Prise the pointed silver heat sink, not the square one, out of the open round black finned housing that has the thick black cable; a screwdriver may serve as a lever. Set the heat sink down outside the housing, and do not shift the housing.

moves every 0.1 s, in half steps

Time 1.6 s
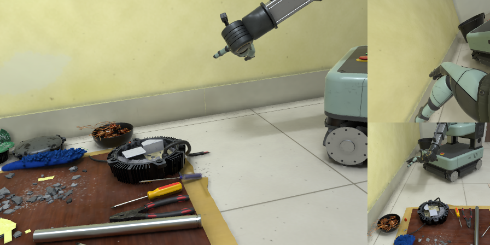C520 R535550552456544579588503547096t515488623i521606624m504606625r487607622e555517496

hold
hold
Ri501500500r500489501
Ri502500500m501500500r500458494
Ri502500500m502500500r502437467
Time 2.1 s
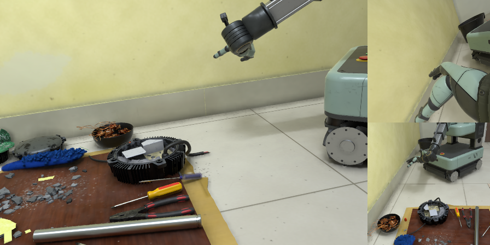C520 R535550552456544578588503547096t515488623i522605624m504606625r487589622e555517496

Rm502500500r503450448
Rr502479458
Rr501496480
Rr500499493
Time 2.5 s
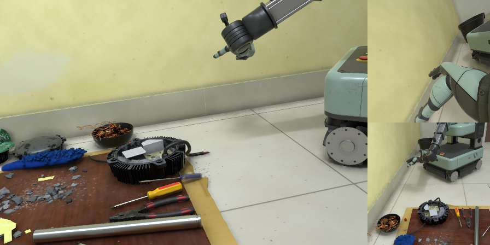C520 R535550552456544578588503547096t515488623i523606624m506606625r490540571e555517496

Ri500498501r500500495
R493496500501498502500t500504501i500493501m500496500r500501496
R480492498501494506500t500507501i500490501m500493500
R456484497505486511500t500509501i501489500m500490500
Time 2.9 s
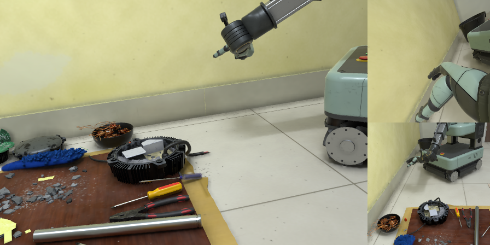C520 R533549551454543578587504549091t515493624i523596626m506601625r490540566e555517496

R431476491507476519500t500510501i501490500m500490500
R409468486510468524500t500510500i500490500m500489500
R395462478511464529500t500511500i500490500m500489500
R389456472512460530500t500510500i500490500m500489500
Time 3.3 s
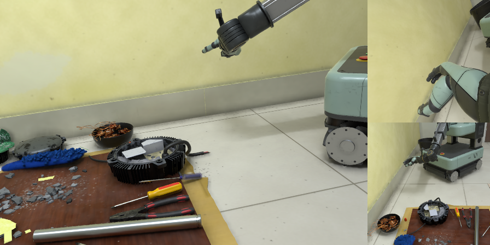C520 R519544549438532571577512562064t515506624i524583626m506587625r490540566e552516494

R386454465509458530500t500510500i500489500m500489500
R386452456509456530500t500511500i500489500m500489500
R386452448508454528500t500510500i500495500m500489500
R389454442507452526500t500509500i500497500m500495500
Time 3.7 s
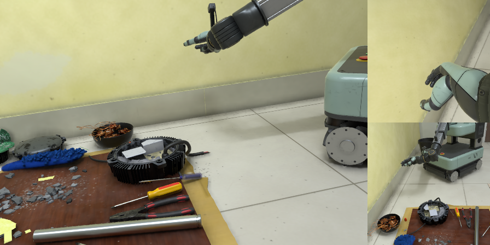C520 R500536542419518556559519579040t515518625i524573626m506573625r490540566e548514490

R392454435506452525500t500503500m500497500
R394454427505452523500t500499500
R396454419504450521500t500504499i500496499m500496499r500500499
R399458412503450520500t500502500i500499500m500499500r500499500
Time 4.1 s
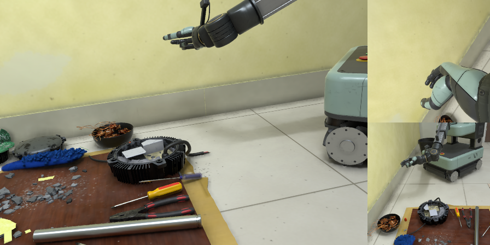C520 R485530531407508537538522590036t515521624i524571625m506571625r490540566e544512487

R404460406502448518500t500505500i500498500m500498500r500500499
R409462399500448514500t500499500i500502500m500501500r500500501
R415466393498446513500t500499500
R419470388499446510500
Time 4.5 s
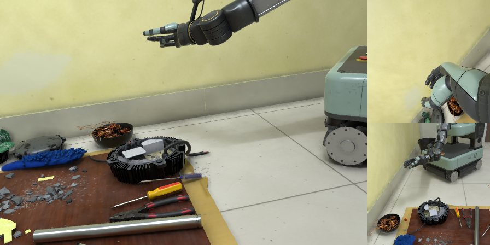C520 R469523513400499507507524597034t515523624i524571625m506571625r490540566e540511483

R426474384500446507500
R432480379499446503500
R439484375500446500500
R446490371500446496500
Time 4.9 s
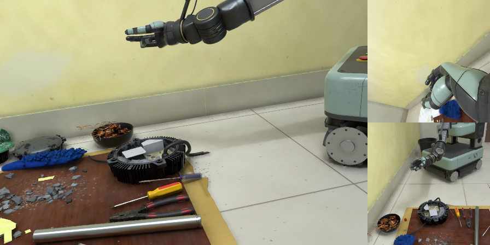C520 R458520493402497479479524595034t515522624i524571625m506571625r490540567e537509479

R454496369499446494500
R460502367500448488500
R467510367500448486500
R476516369501450483500
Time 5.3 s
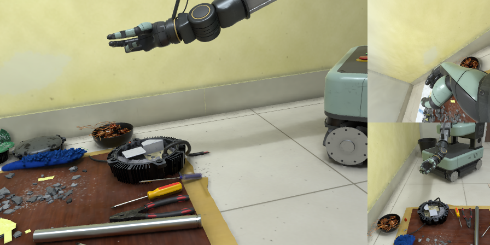C520 R452521474410501457458526587034t515522624i524572625m506571625r490540567e533507473

R484524371503450479500
R492530373504452476500
R500536378506454472500
R507542385509456469500
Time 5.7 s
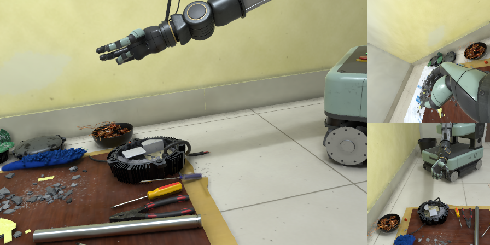C520 R451525453425512435441530575034t515522624i524572625m506571625r490540567e530506468

R515548392511460465500
R521554400512464462500
R527558410515468460500
R530562423517472459500
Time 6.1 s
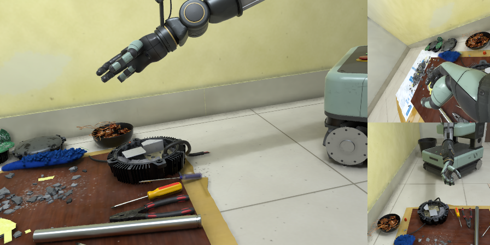C520 R455536435445531422433539563034t515522624i524572625m506571625r490540567e527504462

R534564434520474457500
R537564449523480457500
R540564459526484455500
R541562472528488457500
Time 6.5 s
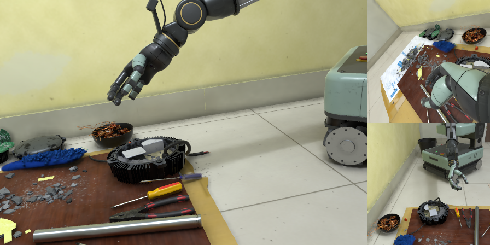C520 R460546427461548422435546561034t515522624i524572625m506571625r490540567e524503455

R543560483530492458500
R542556493533496458500
R543552501537500461500
R541546512538504462500
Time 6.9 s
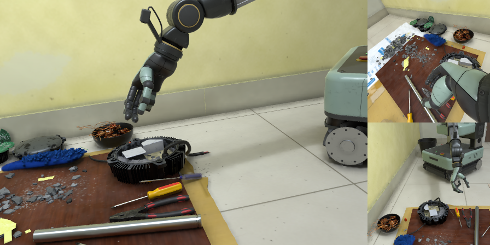C520 R469557425478570433445548568034t515522624i524572625m506571625r490540567e521502449

R540540520540506466500
R538534528541508468500
R537528533540512470500
R535524537543514474500
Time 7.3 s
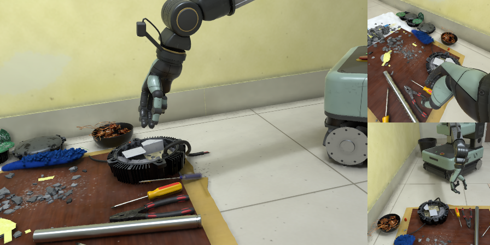C520 R475563430489586450457541580034t515522624i524572625m506571625r490540567e519502443

R533520538542516476500
R527516535538514481500
R521512530529512487500
R513508518518508491500
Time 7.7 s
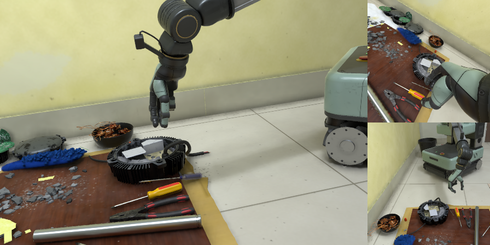C520 R479566436494594467466529589034t515522624i524572625m506571625r490540567e518503437

R508504509
hold
R501500502502500499500
hold
hold
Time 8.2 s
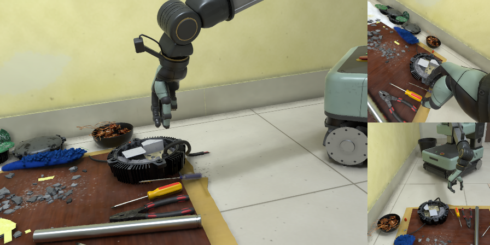C520 R480567437495596471468526591034t515522624i524572625m506571625r490540567e518504436

hold
R500502500
R500512500e502516499
R500528500e500532500
R500548500e500550500
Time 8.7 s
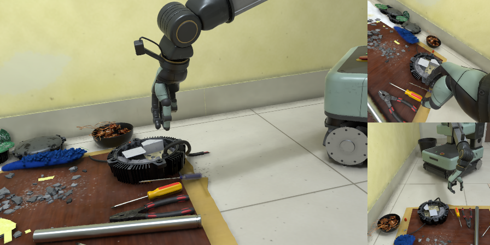C520 R480569437495596471468526591034t515522624i524572625m506571625r490540567e518506436

R500562500e500564500
R500566500e499568503
R501566502e500568500
R501564502e500566500
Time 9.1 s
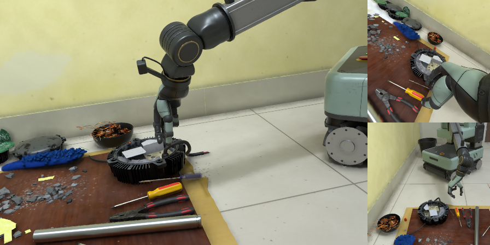C520 R480579437496596471468526591034t515522624i524572625m506571625r490540567e518516436

R501562502e500564500
R500562500e500564500
R500556500e500558500
R500548500e499550498
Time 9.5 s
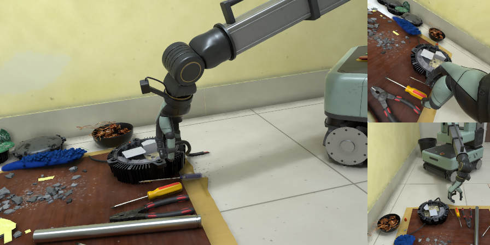C520 R480589437495596471468526591034t515522624i524572625m506571625r490540567e518526436

R500550500e500552500
R500548500e498550501
R498540501e500546500
R498526501
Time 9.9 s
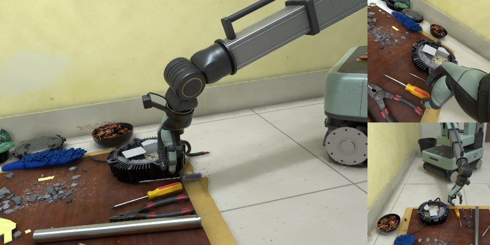C520 R480596437495596471468526591034t515522624i524572625m506571625r490540567e518533436

hold
R500502500
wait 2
R500500500
R503504501
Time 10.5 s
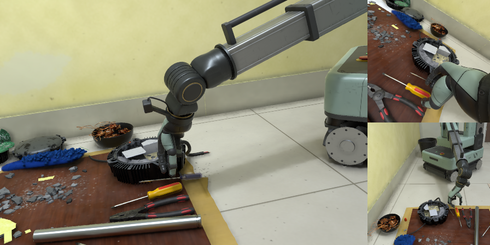C520 R480598437495596471468526591034t515522624i524572625m506571625r490540567e518535436

R503508501
R506512501
R503514501
R506514501
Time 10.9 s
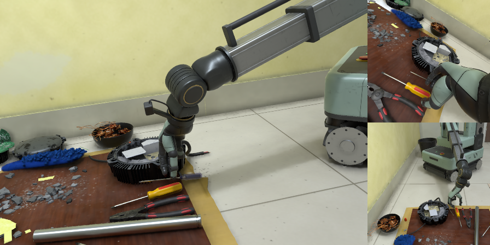C520 R481600437495596471468526591034t515522624i524572625m506571625r490540567e518537436

R503514501
R506512501
R504512500
R506512501
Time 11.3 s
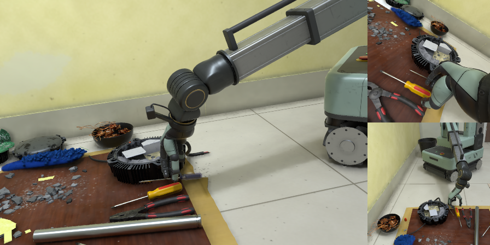C520 R481602437496596471468526591034t515522624i524572625m506571625r490540567e519539436

R503512501
R504512502
R503512501500502500500
R504514502
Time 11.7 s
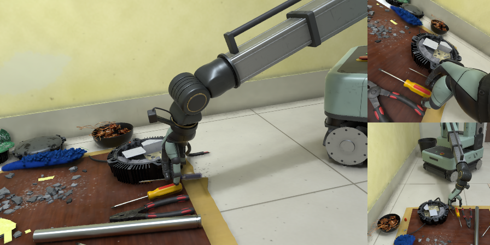C520 R482604438495596471468526591034t515522624i524572625m506571625r490540567e519541436

R503514501
R503514501
R502514499
R500514500
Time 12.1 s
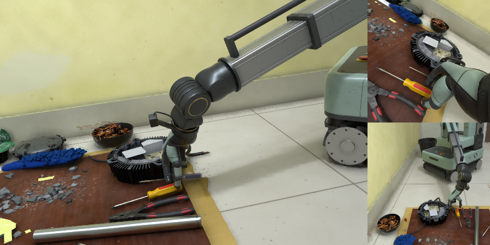C520 R483607438495596471469526592034t515522624i524572625m506571625r490540567e519543436

R500514500
R500512500
R500512500
R500512500
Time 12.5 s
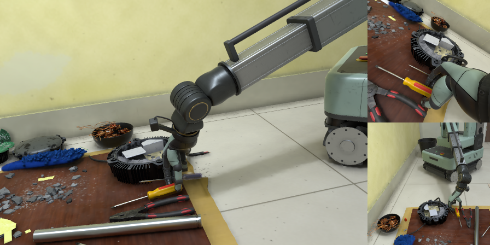C520 R483609438495596472469526592034t515522624i524572625m506571625r490540567e519545436

R500514500
R500514500
R500514500
R502496499m501502502
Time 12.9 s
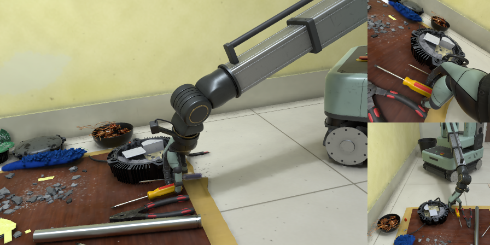C520 R482610438495596472469525592033t515522624i524571625m506569624r490540567e519546436

R502496499i500501501
Rm501504503
hold
hold
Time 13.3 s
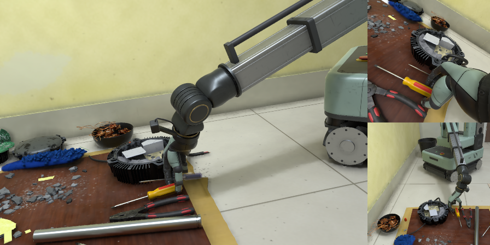C520 R483610438495596472469525592034t515522624i524572626m507570625r490540567e519546436

R499500498m500504501
Rt500504500i500496500m500497500
Rt500505500i500494500m500495500
Rt500505500i500494500
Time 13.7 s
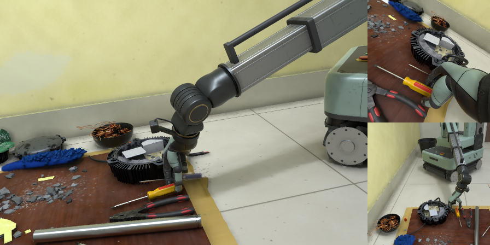C520 R483610438495596472469525592028t515525624i524568626m507567625r490540567e519546436

R500500500t500504500i500494500m500495500
Rt500504500i500494500m500495500
Rt499500500i500498500m500495500
Rt500501499i500497499m500499499
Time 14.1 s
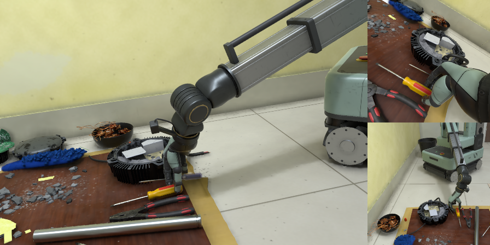C520 R483610438495596472469526592021t515527625i524563626m507562626r490540567e519546436

Rt501514496i499493497m499496497r500500498
Rt502526492i498488496m499491496r500500497
Rt503533487i497485494m499487494r500500497
Rt504531488r500500497
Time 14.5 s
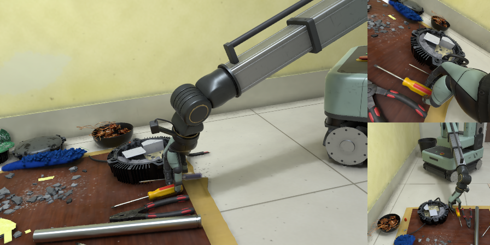C520 R483610438495596471469526592018t515529624i524562625m506562625r490540564e519546436

Ri498484494m499486494r500500497
Rr500500497
R500500500r500500497
hold
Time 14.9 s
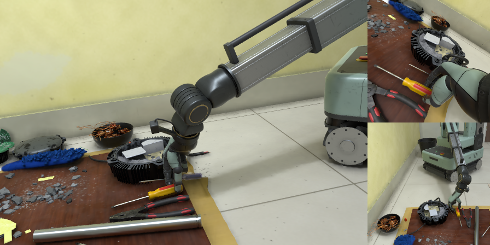C520 R483610438495596471469526592017t514530624i524562625m505561625r490540561e519546436

Rr500501497
R500494500
R500486500
R500470500r500501499
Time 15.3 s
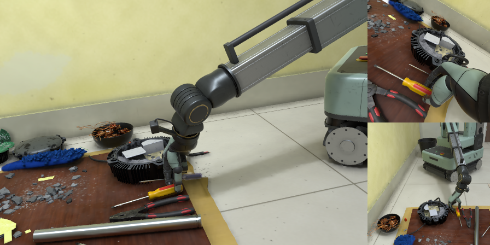C520 R483610438495596471469526592017t514530624i524561625m505561625r490541557e519545436

R500448500
R500426500
R500408500r500501499
R500404500
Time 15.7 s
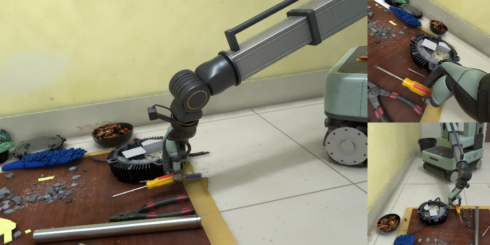C520 R483601438495596472469526592017t514530624i524561625m505561625r490542556e520537436

R500406500
R500428500
R501454502
R500478500
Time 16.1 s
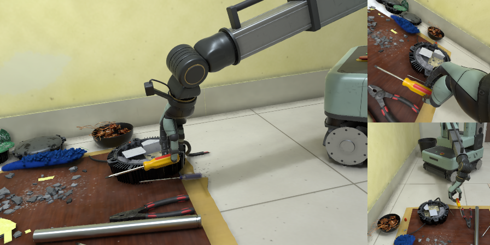C520 R483589438495596472469526592017t514530624i524561625m505561625r490543556e520527436

hold
hold
hold
hold
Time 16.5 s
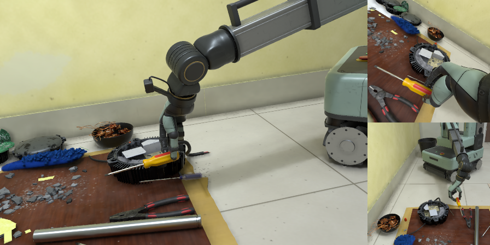C520 R483588438495596472469526592017t514530624i524561625m505561625r490543556e520526436

Rt505531487
hold
R498496508500496500500
R494492518502494499500
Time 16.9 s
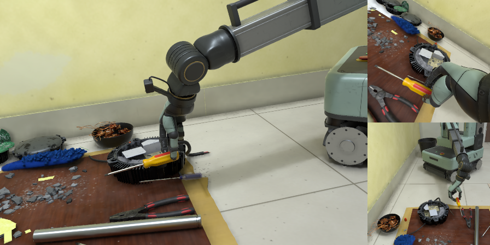C520 R482588438496596472468526591017t515530624i524562625m505561625r490543556e520526436

R488484538503486498500
R481476557507478496500
R474468580510468494500
R468464597512462493500
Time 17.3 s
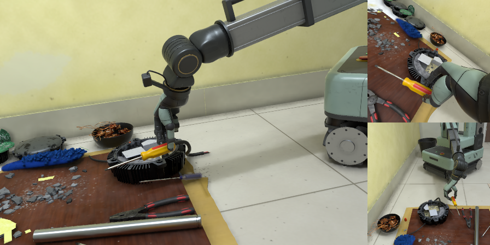C520 R480584447501597475458523588017t515530624i524562625m505561625r490543556e518524442

R464462609515458493500
R465464614516456492500
R465466611516454492500
R466470608517454489500
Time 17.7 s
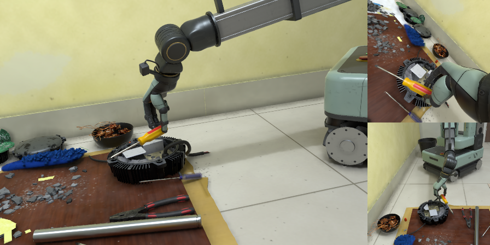C520 R475579464511598485439519577017t515530624i524562625m505561625r490543556e514519456

R466472605515454491500
R467476603516454492500
R469476602516454492500
R469478602516454492500
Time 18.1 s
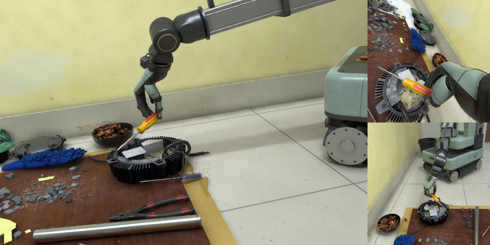C520 R470576481518598497423516561017t515530624i524562625m505561625r490543556e509516470

R470478603517454489500
R469478602515454491500
R469476602515452491500
R469476602516454492500
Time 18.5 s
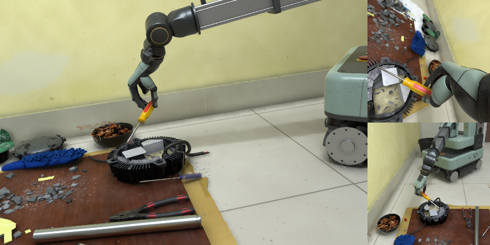C520 R465572497523597510410517541017t515530624i524562625m505561625r490543556e505514483

R469476602516454492500
R471478601516454492500
R471480601515454491500
R472480600515454491500
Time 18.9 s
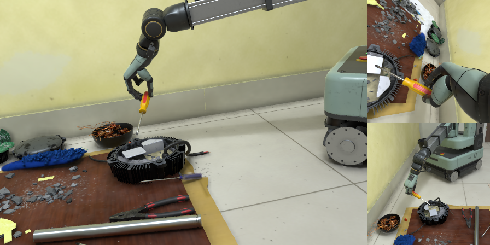C520 R460569513523594525404518519017t515530624i524562625m505561625r490543556e501511496

R475488589514460492500
R479496576513466494500
R485510556510474496500
R490518537
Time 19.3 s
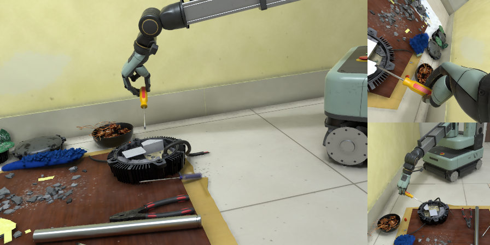C520 R457569525521591535402521503017t515530624i524562625m505561625r490543556e498511507

R495522519503490498500
R496520509
R499516503
Rt505531487i497483494m500487495
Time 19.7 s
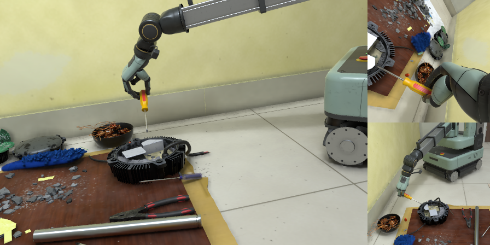C520 R456572527520591536402522500017t515530624i524562625m505561625r490543556e497514509

hold
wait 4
R500496500
hold
hold
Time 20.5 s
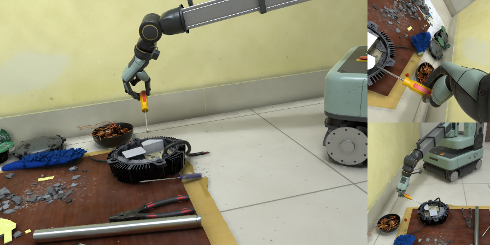C520 R456572527520591536402522500017t515530624i525562625m506561625r490543556e497515509

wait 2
R500500500
R502504499503500501500
R501510497506500501500
R501516494507500500500
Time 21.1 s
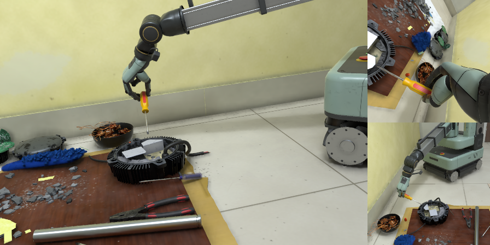C520 R456573527520590538402521500017t515530624i525562625m506561625r490543556e497515508

R501520494508500502500
R501522494508500502500
R503522493
R502522492
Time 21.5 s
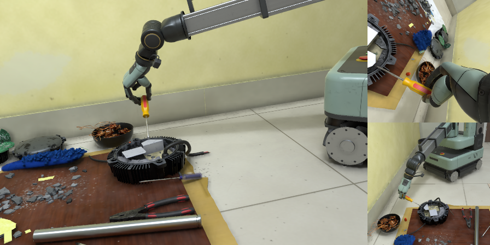C520 R456577526519589541402521501017t515530624i525562625m506561625r490543556e498519506

R503522493497500499500
R500520496492500498500
R500520500487500498500
R499520503483500499500
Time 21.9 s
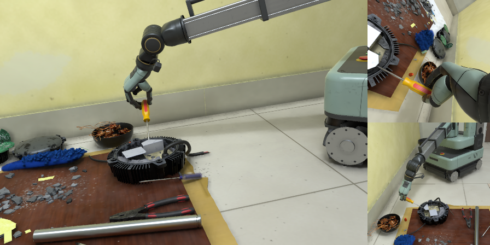C520 R457580525520590539402521501017t515530624i525562625m506561625r490543556e498522506

R500520504482500497500
R499520506480500498500
R500522507479500497500
R498522508479502497500
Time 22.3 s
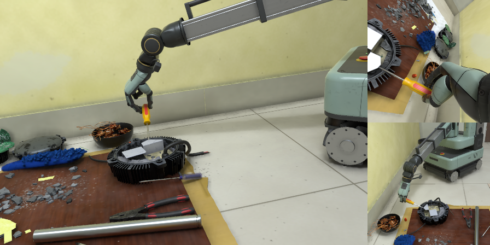C520 R457584526521593530403522499017t515530624i525562625m506561625r490543556e497524511

R498522508479500497500
R498520508480500498500
R499520510480500498500
R499520510480500498500
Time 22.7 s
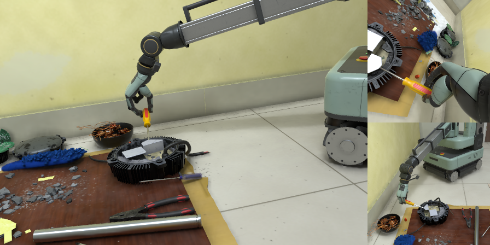C520 R456588527523596519403524496017t515530624i525561625m506561625r490543556e496526517

R499520510480500498500
R499520510480500498500
R499518510480500498500
R499516510482500497500
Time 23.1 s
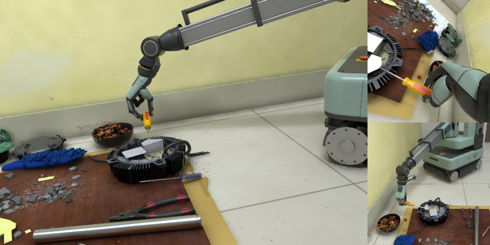C520 R456591528524597508403525493017t515530624i525561625m506561625r490543556e495529523

R500518507482500497500
R500516504483500496500
R503514498485500498500
R506512491
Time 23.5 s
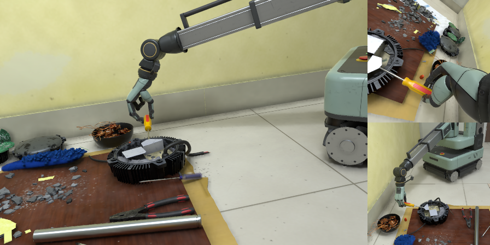C520 R456594528525597501404525491017t515530624i525561625m506561625r490543556e493531528

R509508485493500500500
R512506481494500499500
R511504479
R512502481
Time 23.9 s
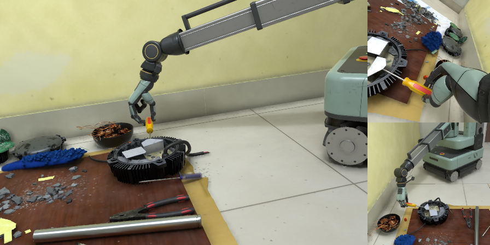C520 R458595525526597497404526490017t515530624i525561625m506561625r490543556e495533527

R510502482497500499500
R508502483
R508502486496500500500
R505500490
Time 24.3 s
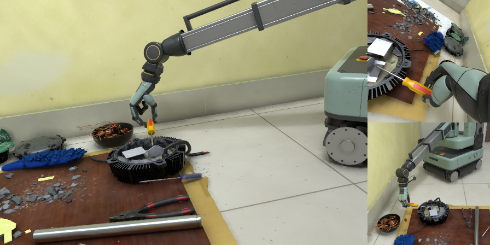C520 R460596522526596496404526490017t515530624i525561625m506561625r490543556e496533525

hold
hold
hold
hold
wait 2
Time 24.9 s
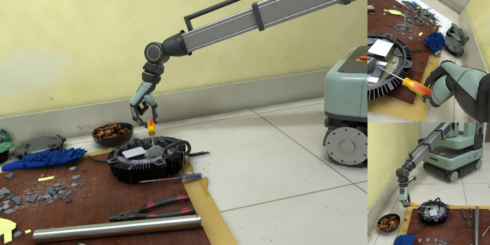C520 R460596522526596495404525490017t515530624i525561625m506561625r490543556e497533525

hold
R502488499
R502476499
R502458496500502500500
R502444492500506500500
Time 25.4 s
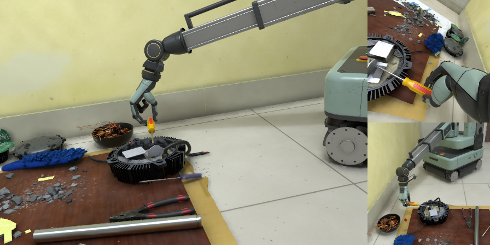C520 R460594522526596495404525490017t515530624i525561625m506561625r490543556e497531525

R507444477500514500500
R511452458500522500500
R518468437498532501500
R522480421498540501500i496482493
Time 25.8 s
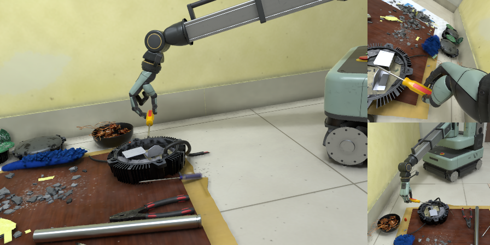C520 R461586516525596493403525500017t515530624i525561625m506561625r490543556e499524519

R525488414497546502500
R525492411498548501500
R527494410497550502500
R526494409498550501500
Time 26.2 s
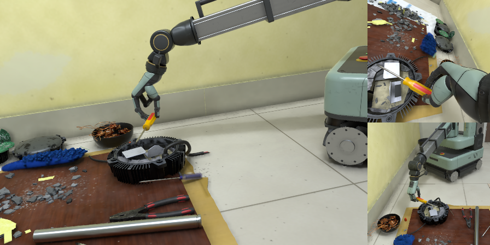C520 R465585503522597486406525524017t516530624i523562625m506561625r490543556e505523504

R528494408497550502500i497483494
R526492409498548501500
R526492409497548502500
R526492409497548502500
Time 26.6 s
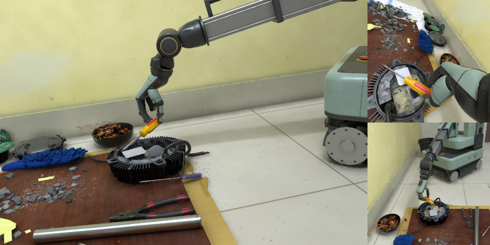C520 R469584488516596480415524547017t517530624i521563626m506560625r490543556e510522489

R528494408497550502500
R528494408498550501500
R528494408498550501500
R528494408497548499500t502531487m500489495
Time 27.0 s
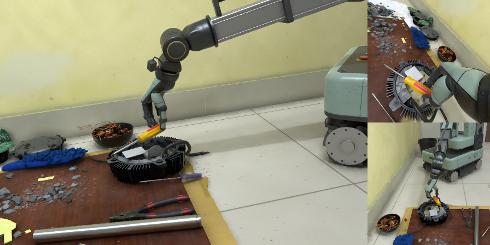C520 R473583473509596475431524568017t517530624i521563626m506560625r490543556e515522472

R526500406496548500500
R526510406497544502500
R527528403498540501500
R528546400498536501500t501531487i500483494
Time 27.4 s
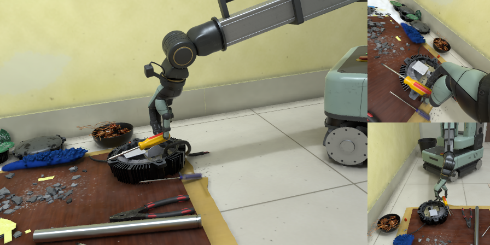C520 R477585459502596472449525582017t517530624i521562626m507560625r490543556e517523457

R528562400498532501500
R527574403498530501500
R524578417497524499500
R519578432497520499500
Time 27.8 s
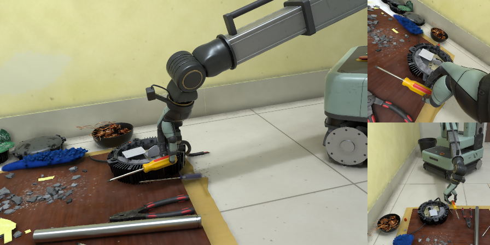C520 R481595444497596472463525590017t515530624i524562626m507562625r490543556e519533442

R512574455
R506566475
R504552491500502500500
R501538497
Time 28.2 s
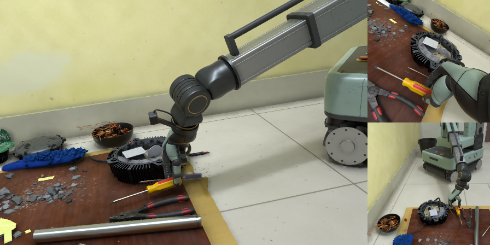C520 R482605438495596471468526591017t515530624i524562626m507562625r490543556e519542436

R502526499
R500516500
hold
hold
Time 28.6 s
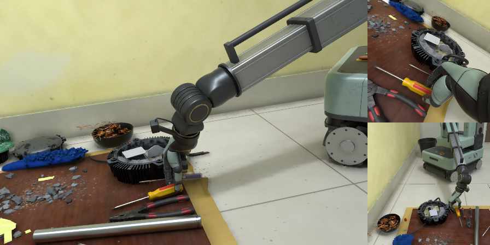C520 R483610438495596471468526591017t515530624i524562626m507562625r490543556e519546436

hold
hold
hold
hold
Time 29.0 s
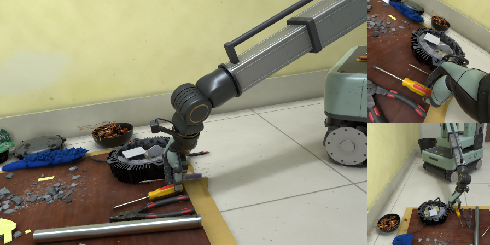C520 R483610438495596471468526591017t515530624i524562626m507562625r490543556e519546436

Rt502520493i498489496m499491496
Rt500505499i499497499m500498499
Rt500499500i500501500m500501500
hold
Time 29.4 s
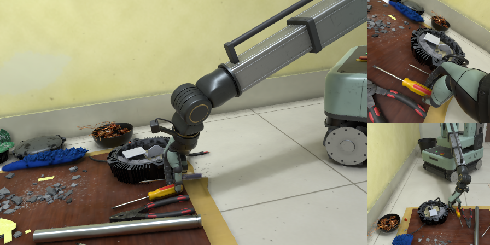C520 R483610438495596471468526591020t514528624i523563626m507563625r490543556e519546436

Ri500501500m500501500
Rt500500499i500501500m500501500
Rt500497500i500504500m500504500
Rt500493500i500508500m500507500r500499504
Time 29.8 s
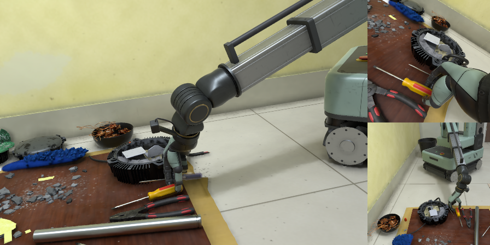C520 R483610438495596471468526591023t514527624i524565626m507565625r490543556e519546436

Ri500507499r500498506
Rt501497500i500504499m499505500r500497507
Rm499504500r500499505
Rm499504500r500500504
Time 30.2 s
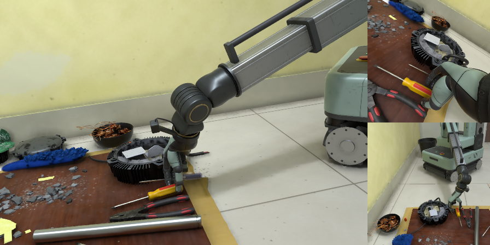C520 R483610438495596471468526591034t515522624i524572625m506570625r490540563e519546436

R500498500
Ri500499500m500503501
R500496500r500500501
hold
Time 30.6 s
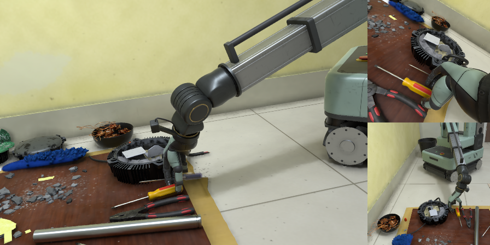C520 R483610438495596471468526591035t515522624i524571625m506572625r490540566e519545436

R500492500
R500482500
R500468500m500500501
R500448500m500498500
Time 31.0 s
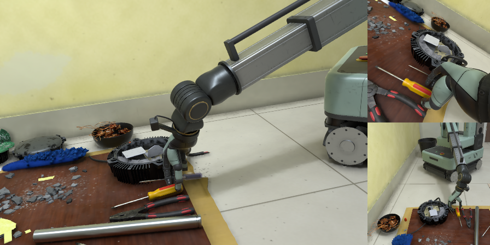C520 R483608438495596471468526591036t515522624i524571625m506574626r490540566e519544436

R499430503
R497416514502500503500
R490410530504498507500t500502500i500499500m500497499
R482414554507496512500t500504501i500496501m500495500
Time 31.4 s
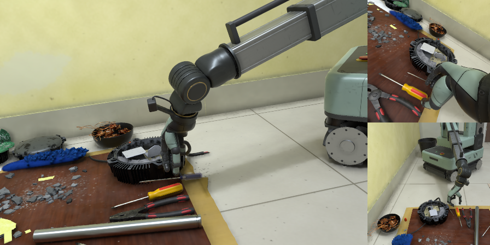C520 R482597439494596472468525591034t515522624i524571625m506571625r490540566e520534437

R475426574509494515500t500504500i500496500
R471446593513492520500t500502500i500499500m500499500
R466468605514492522500t500509498i500496499m500496499r500500499
R463490612516490526500t500501500i500499500m500499500r500499500
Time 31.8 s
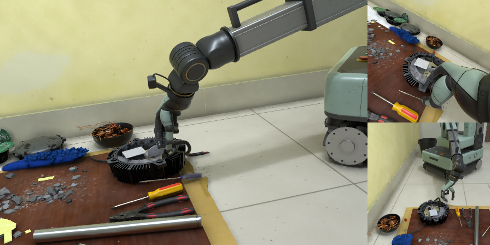C520 R477587452486596477463516591025t515527624i524567625m506567625r490540566e522527447

R463506615516490526500t500504499i500498499m500498499r500500499
R463516615516490526500t500497501i500501501m500501501r500500501
R466522608515492524500
R471526591513492520500
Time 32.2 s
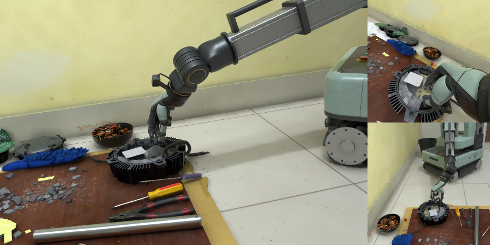C520 R471589470475595484456504590024t515528624i524567626m506566626r490540566e523532460

R478528568509494515500
R488528541506496510500
R493522523
hold
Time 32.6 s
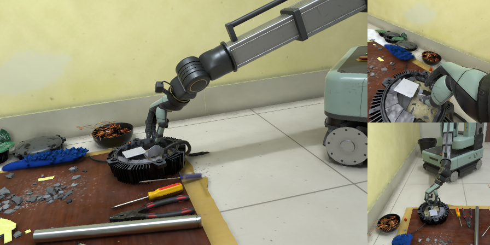C520 R468593479469594487454497589024t515527625i524567626m506566626r490540567e523538466

hold
R500502500
hold
hold
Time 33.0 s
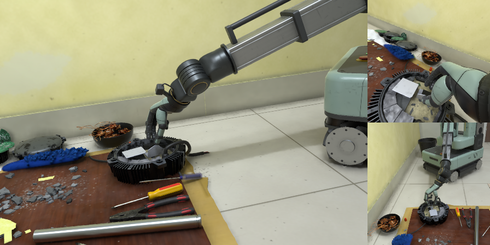C520 R468594479468594487454496589024t515527625i524567626m506566626r490540567e523539466

hold
R500506500
R500512500
R500522500
R500528500
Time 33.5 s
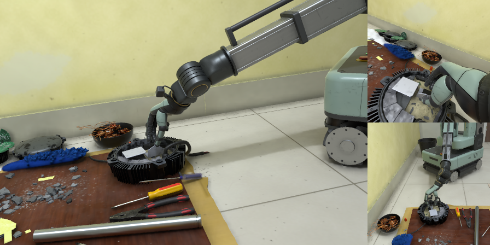C520 R468596479468594487454496589024t515527625i524567626m506566626r490540567e523541466

R500530500
R500528500
R500524500
R500518500
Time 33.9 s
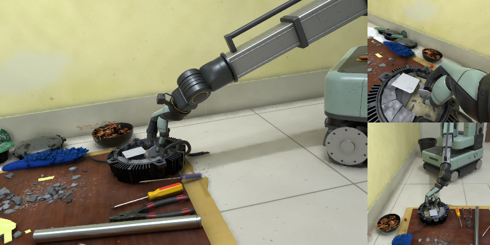C520 R468600479468594488454496589024t515527625i524567626m506566626r490540567e523545466

hold
R500504500
hold
Rt500504500i500495500m500496500
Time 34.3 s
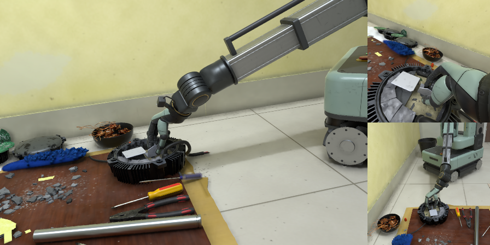C520 R468602479468594488454496589024t515527625i524567626m506566626r490540567e523546466

Rt500506500i500493500m500494500
Ri500493500
R500500500t500505500i500493499m500494499
Rt500505500i500493499m500494499
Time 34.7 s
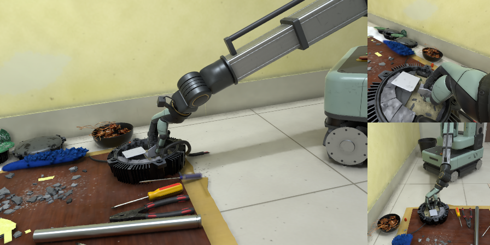C520 R468602479468594488454496589012t515533625i524558626m506561626r490540567e523546466

Rt500505500i500494500m500494500
Rt500505500i500495500m500495500
Rt500505500i500496500m500495500
R500494500t500501499i499498499m500499499
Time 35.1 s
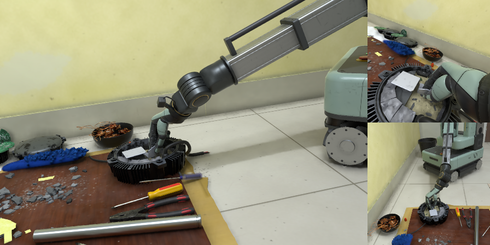C520 R468602479468594488454496589001t515538625i524553626m506555626r490540567e523546466

R500486500t500507497i499496498m500498498r500500499
R500474500t501512495i498494497m500496497r500500497
R500458500t502515494i498493497m500494497
R500446500t502514495r500500497
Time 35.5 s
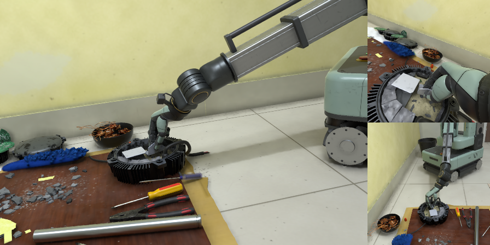C520 R468599479468594488454496589000t515540624i524552625m507554625r490540564e523544466

R501438502r500500497
R501442502m499494497r500500497
R500452500r500500497
R500468500
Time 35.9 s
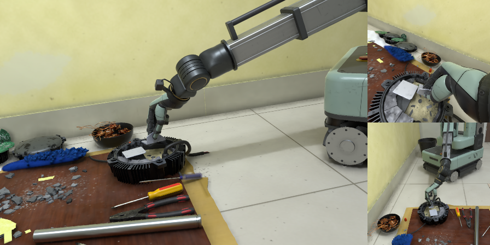C520 R468591479468594487454496589000t515540624i523552625m506554625r490540561e523536466

Rr500501497
hold
hold
Rr500501498
hold
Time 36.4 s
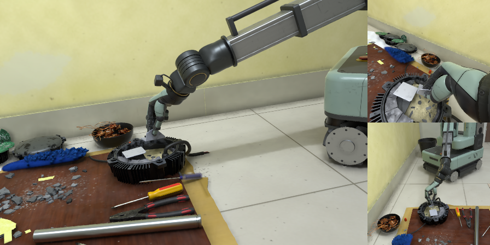C520 R468588479468594487454496589000t515540624i523552625m506554625r490542557e523534466

hold
hold
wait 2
R498498515500496500500
R495498534500488500500
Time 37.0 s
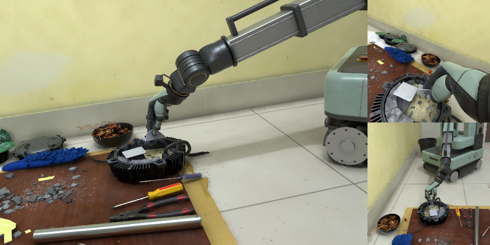C520 R468588479468594487454496589000t515540624i523552625m506554625r490542556e523534467

R492498566500478500500
R490498593498468501500
R487498619498460501500
R486498629498456501500
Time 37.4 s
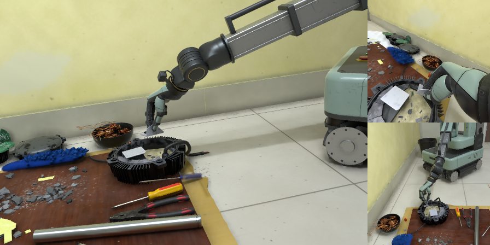C520 R466588491471594483441497581000t515540624i523552625m506554625r490542556e524534481

R484506623501458502500
R485518606501462502500t503512496r500501500
R491538576501474502500
R494556548501484502500
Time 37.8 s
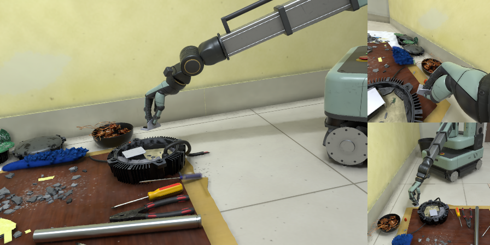C520 R464591508475594477426497567000t515540624i523552625m506554625r490543556e523537502

R498570523
R501574509
R499566503
R501556502
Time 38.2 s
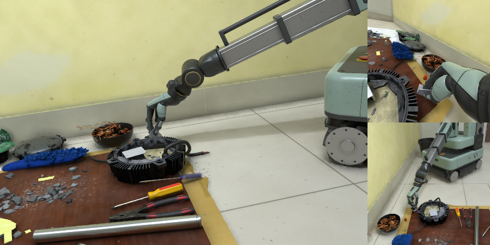C520 R464602511475594476424496564000t515540624i523552625m506554625r490543556e523546505

R500540500
R500528500
R500518500
R500510500
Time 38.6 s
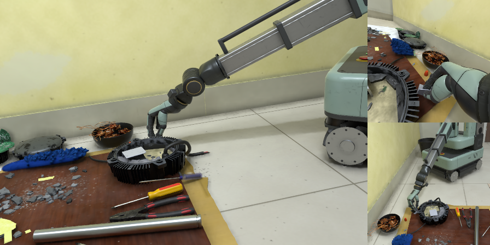C520 R464607511475594476424496564000t515540624i523552625m506554624r490543556e523551505

R500506500
hold
hold
hold
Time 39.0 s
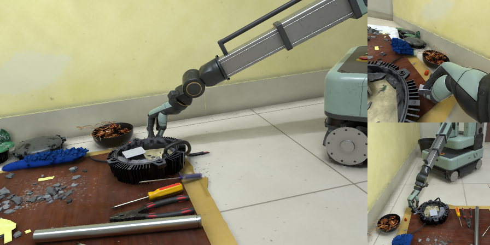C520 R464608511475594476424496564000t515540624i524552625m506554624r490543556e522552505

hold
Rt502508498i499495499m500497499
Rt500501500i500499500m500499500
Rt500499500i500500499m500501500
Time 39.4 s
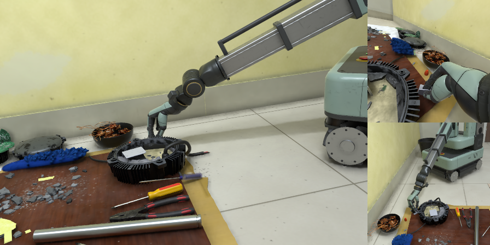C520 R464608511475594477424496564000t515539624i524553626m506554625r490543556e522552505

Ri500501500
Rt500500499i500501500m500501500
Rt500499500i500501500m500501500
Rt500496500i500504500m500504500
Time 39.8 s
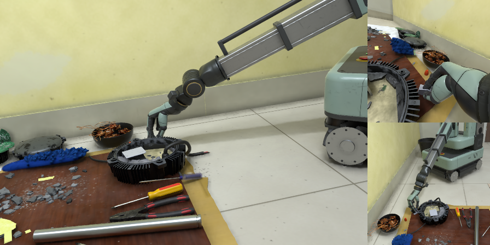C520 R464608511475594476424496564003t515537624i524554626m506556625r490543556e522552505

Rt500492500i500510500m500508500r500498504
Rr500499505
Rm500505501r500499505
Rr500499505
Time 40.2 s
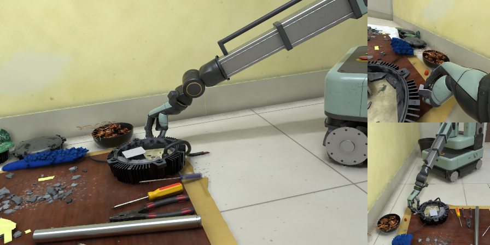C520 R464608511475594476424496564019t515530624i524563626m506563625r490542561e522552505

Rr500499505
R500496500
R501488502
R501476502
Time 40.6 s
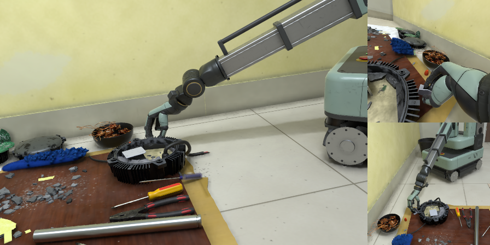C520 R464608511475594476424496564020t515529624i524564626m506564625r490541566e522552505

R499458503
R500442504
R503430505
R512422504t500497501i500503500m500503500
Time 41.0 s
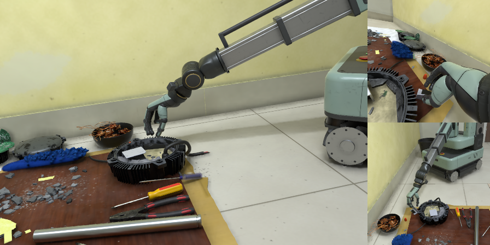C520 R464602512475594476424496564020t515529624i524564626m506564625r490541566e523546506

R524416504t500494501i500507500m500507500
R539412506t500491500i500510500m500509500
R554408507t500489500i500511500m500510500
R565406507t500489500i500510500m500510500
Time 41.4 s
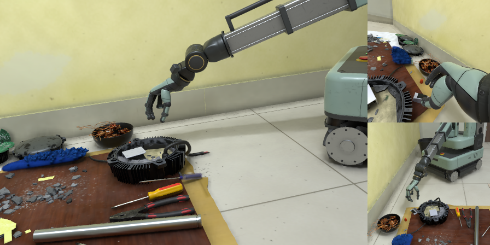C520 R469588513475594476424496565038t515521624i524574626m506574625r490541566e528534506

R569408505
R564416505
R552434503
R537452503
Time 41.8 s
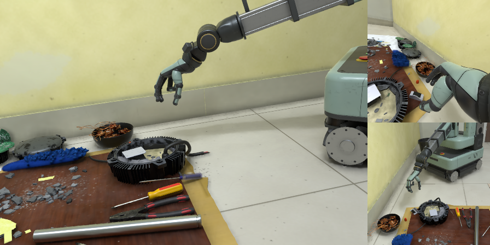C520 R478575513475594477424496565052t515513625i524580626m506580625r490541566e539522507

hold
hold
hold
R501498502
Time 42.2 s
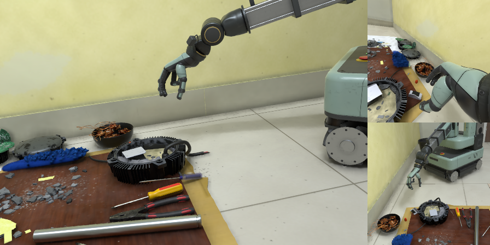C520 R481571514475594476424496564052t515513625i524580626m506580625r490541566e541519507

hold
hold
hold
hold
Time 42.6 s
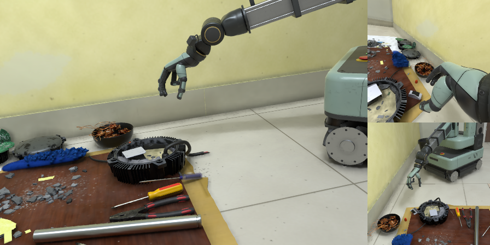C520 R482571514475594476424496565052t515513625i524580626m506580625r490541566e542519507

hold
hold
hold
hold
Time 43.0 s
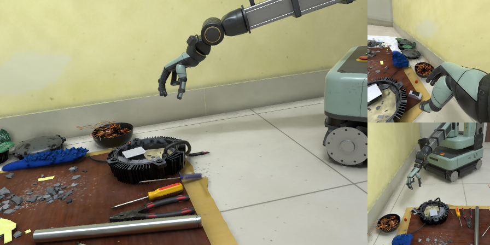C520 R482571514475594476424496565052t515513625i524580626m506580625r490541566e542519507

done
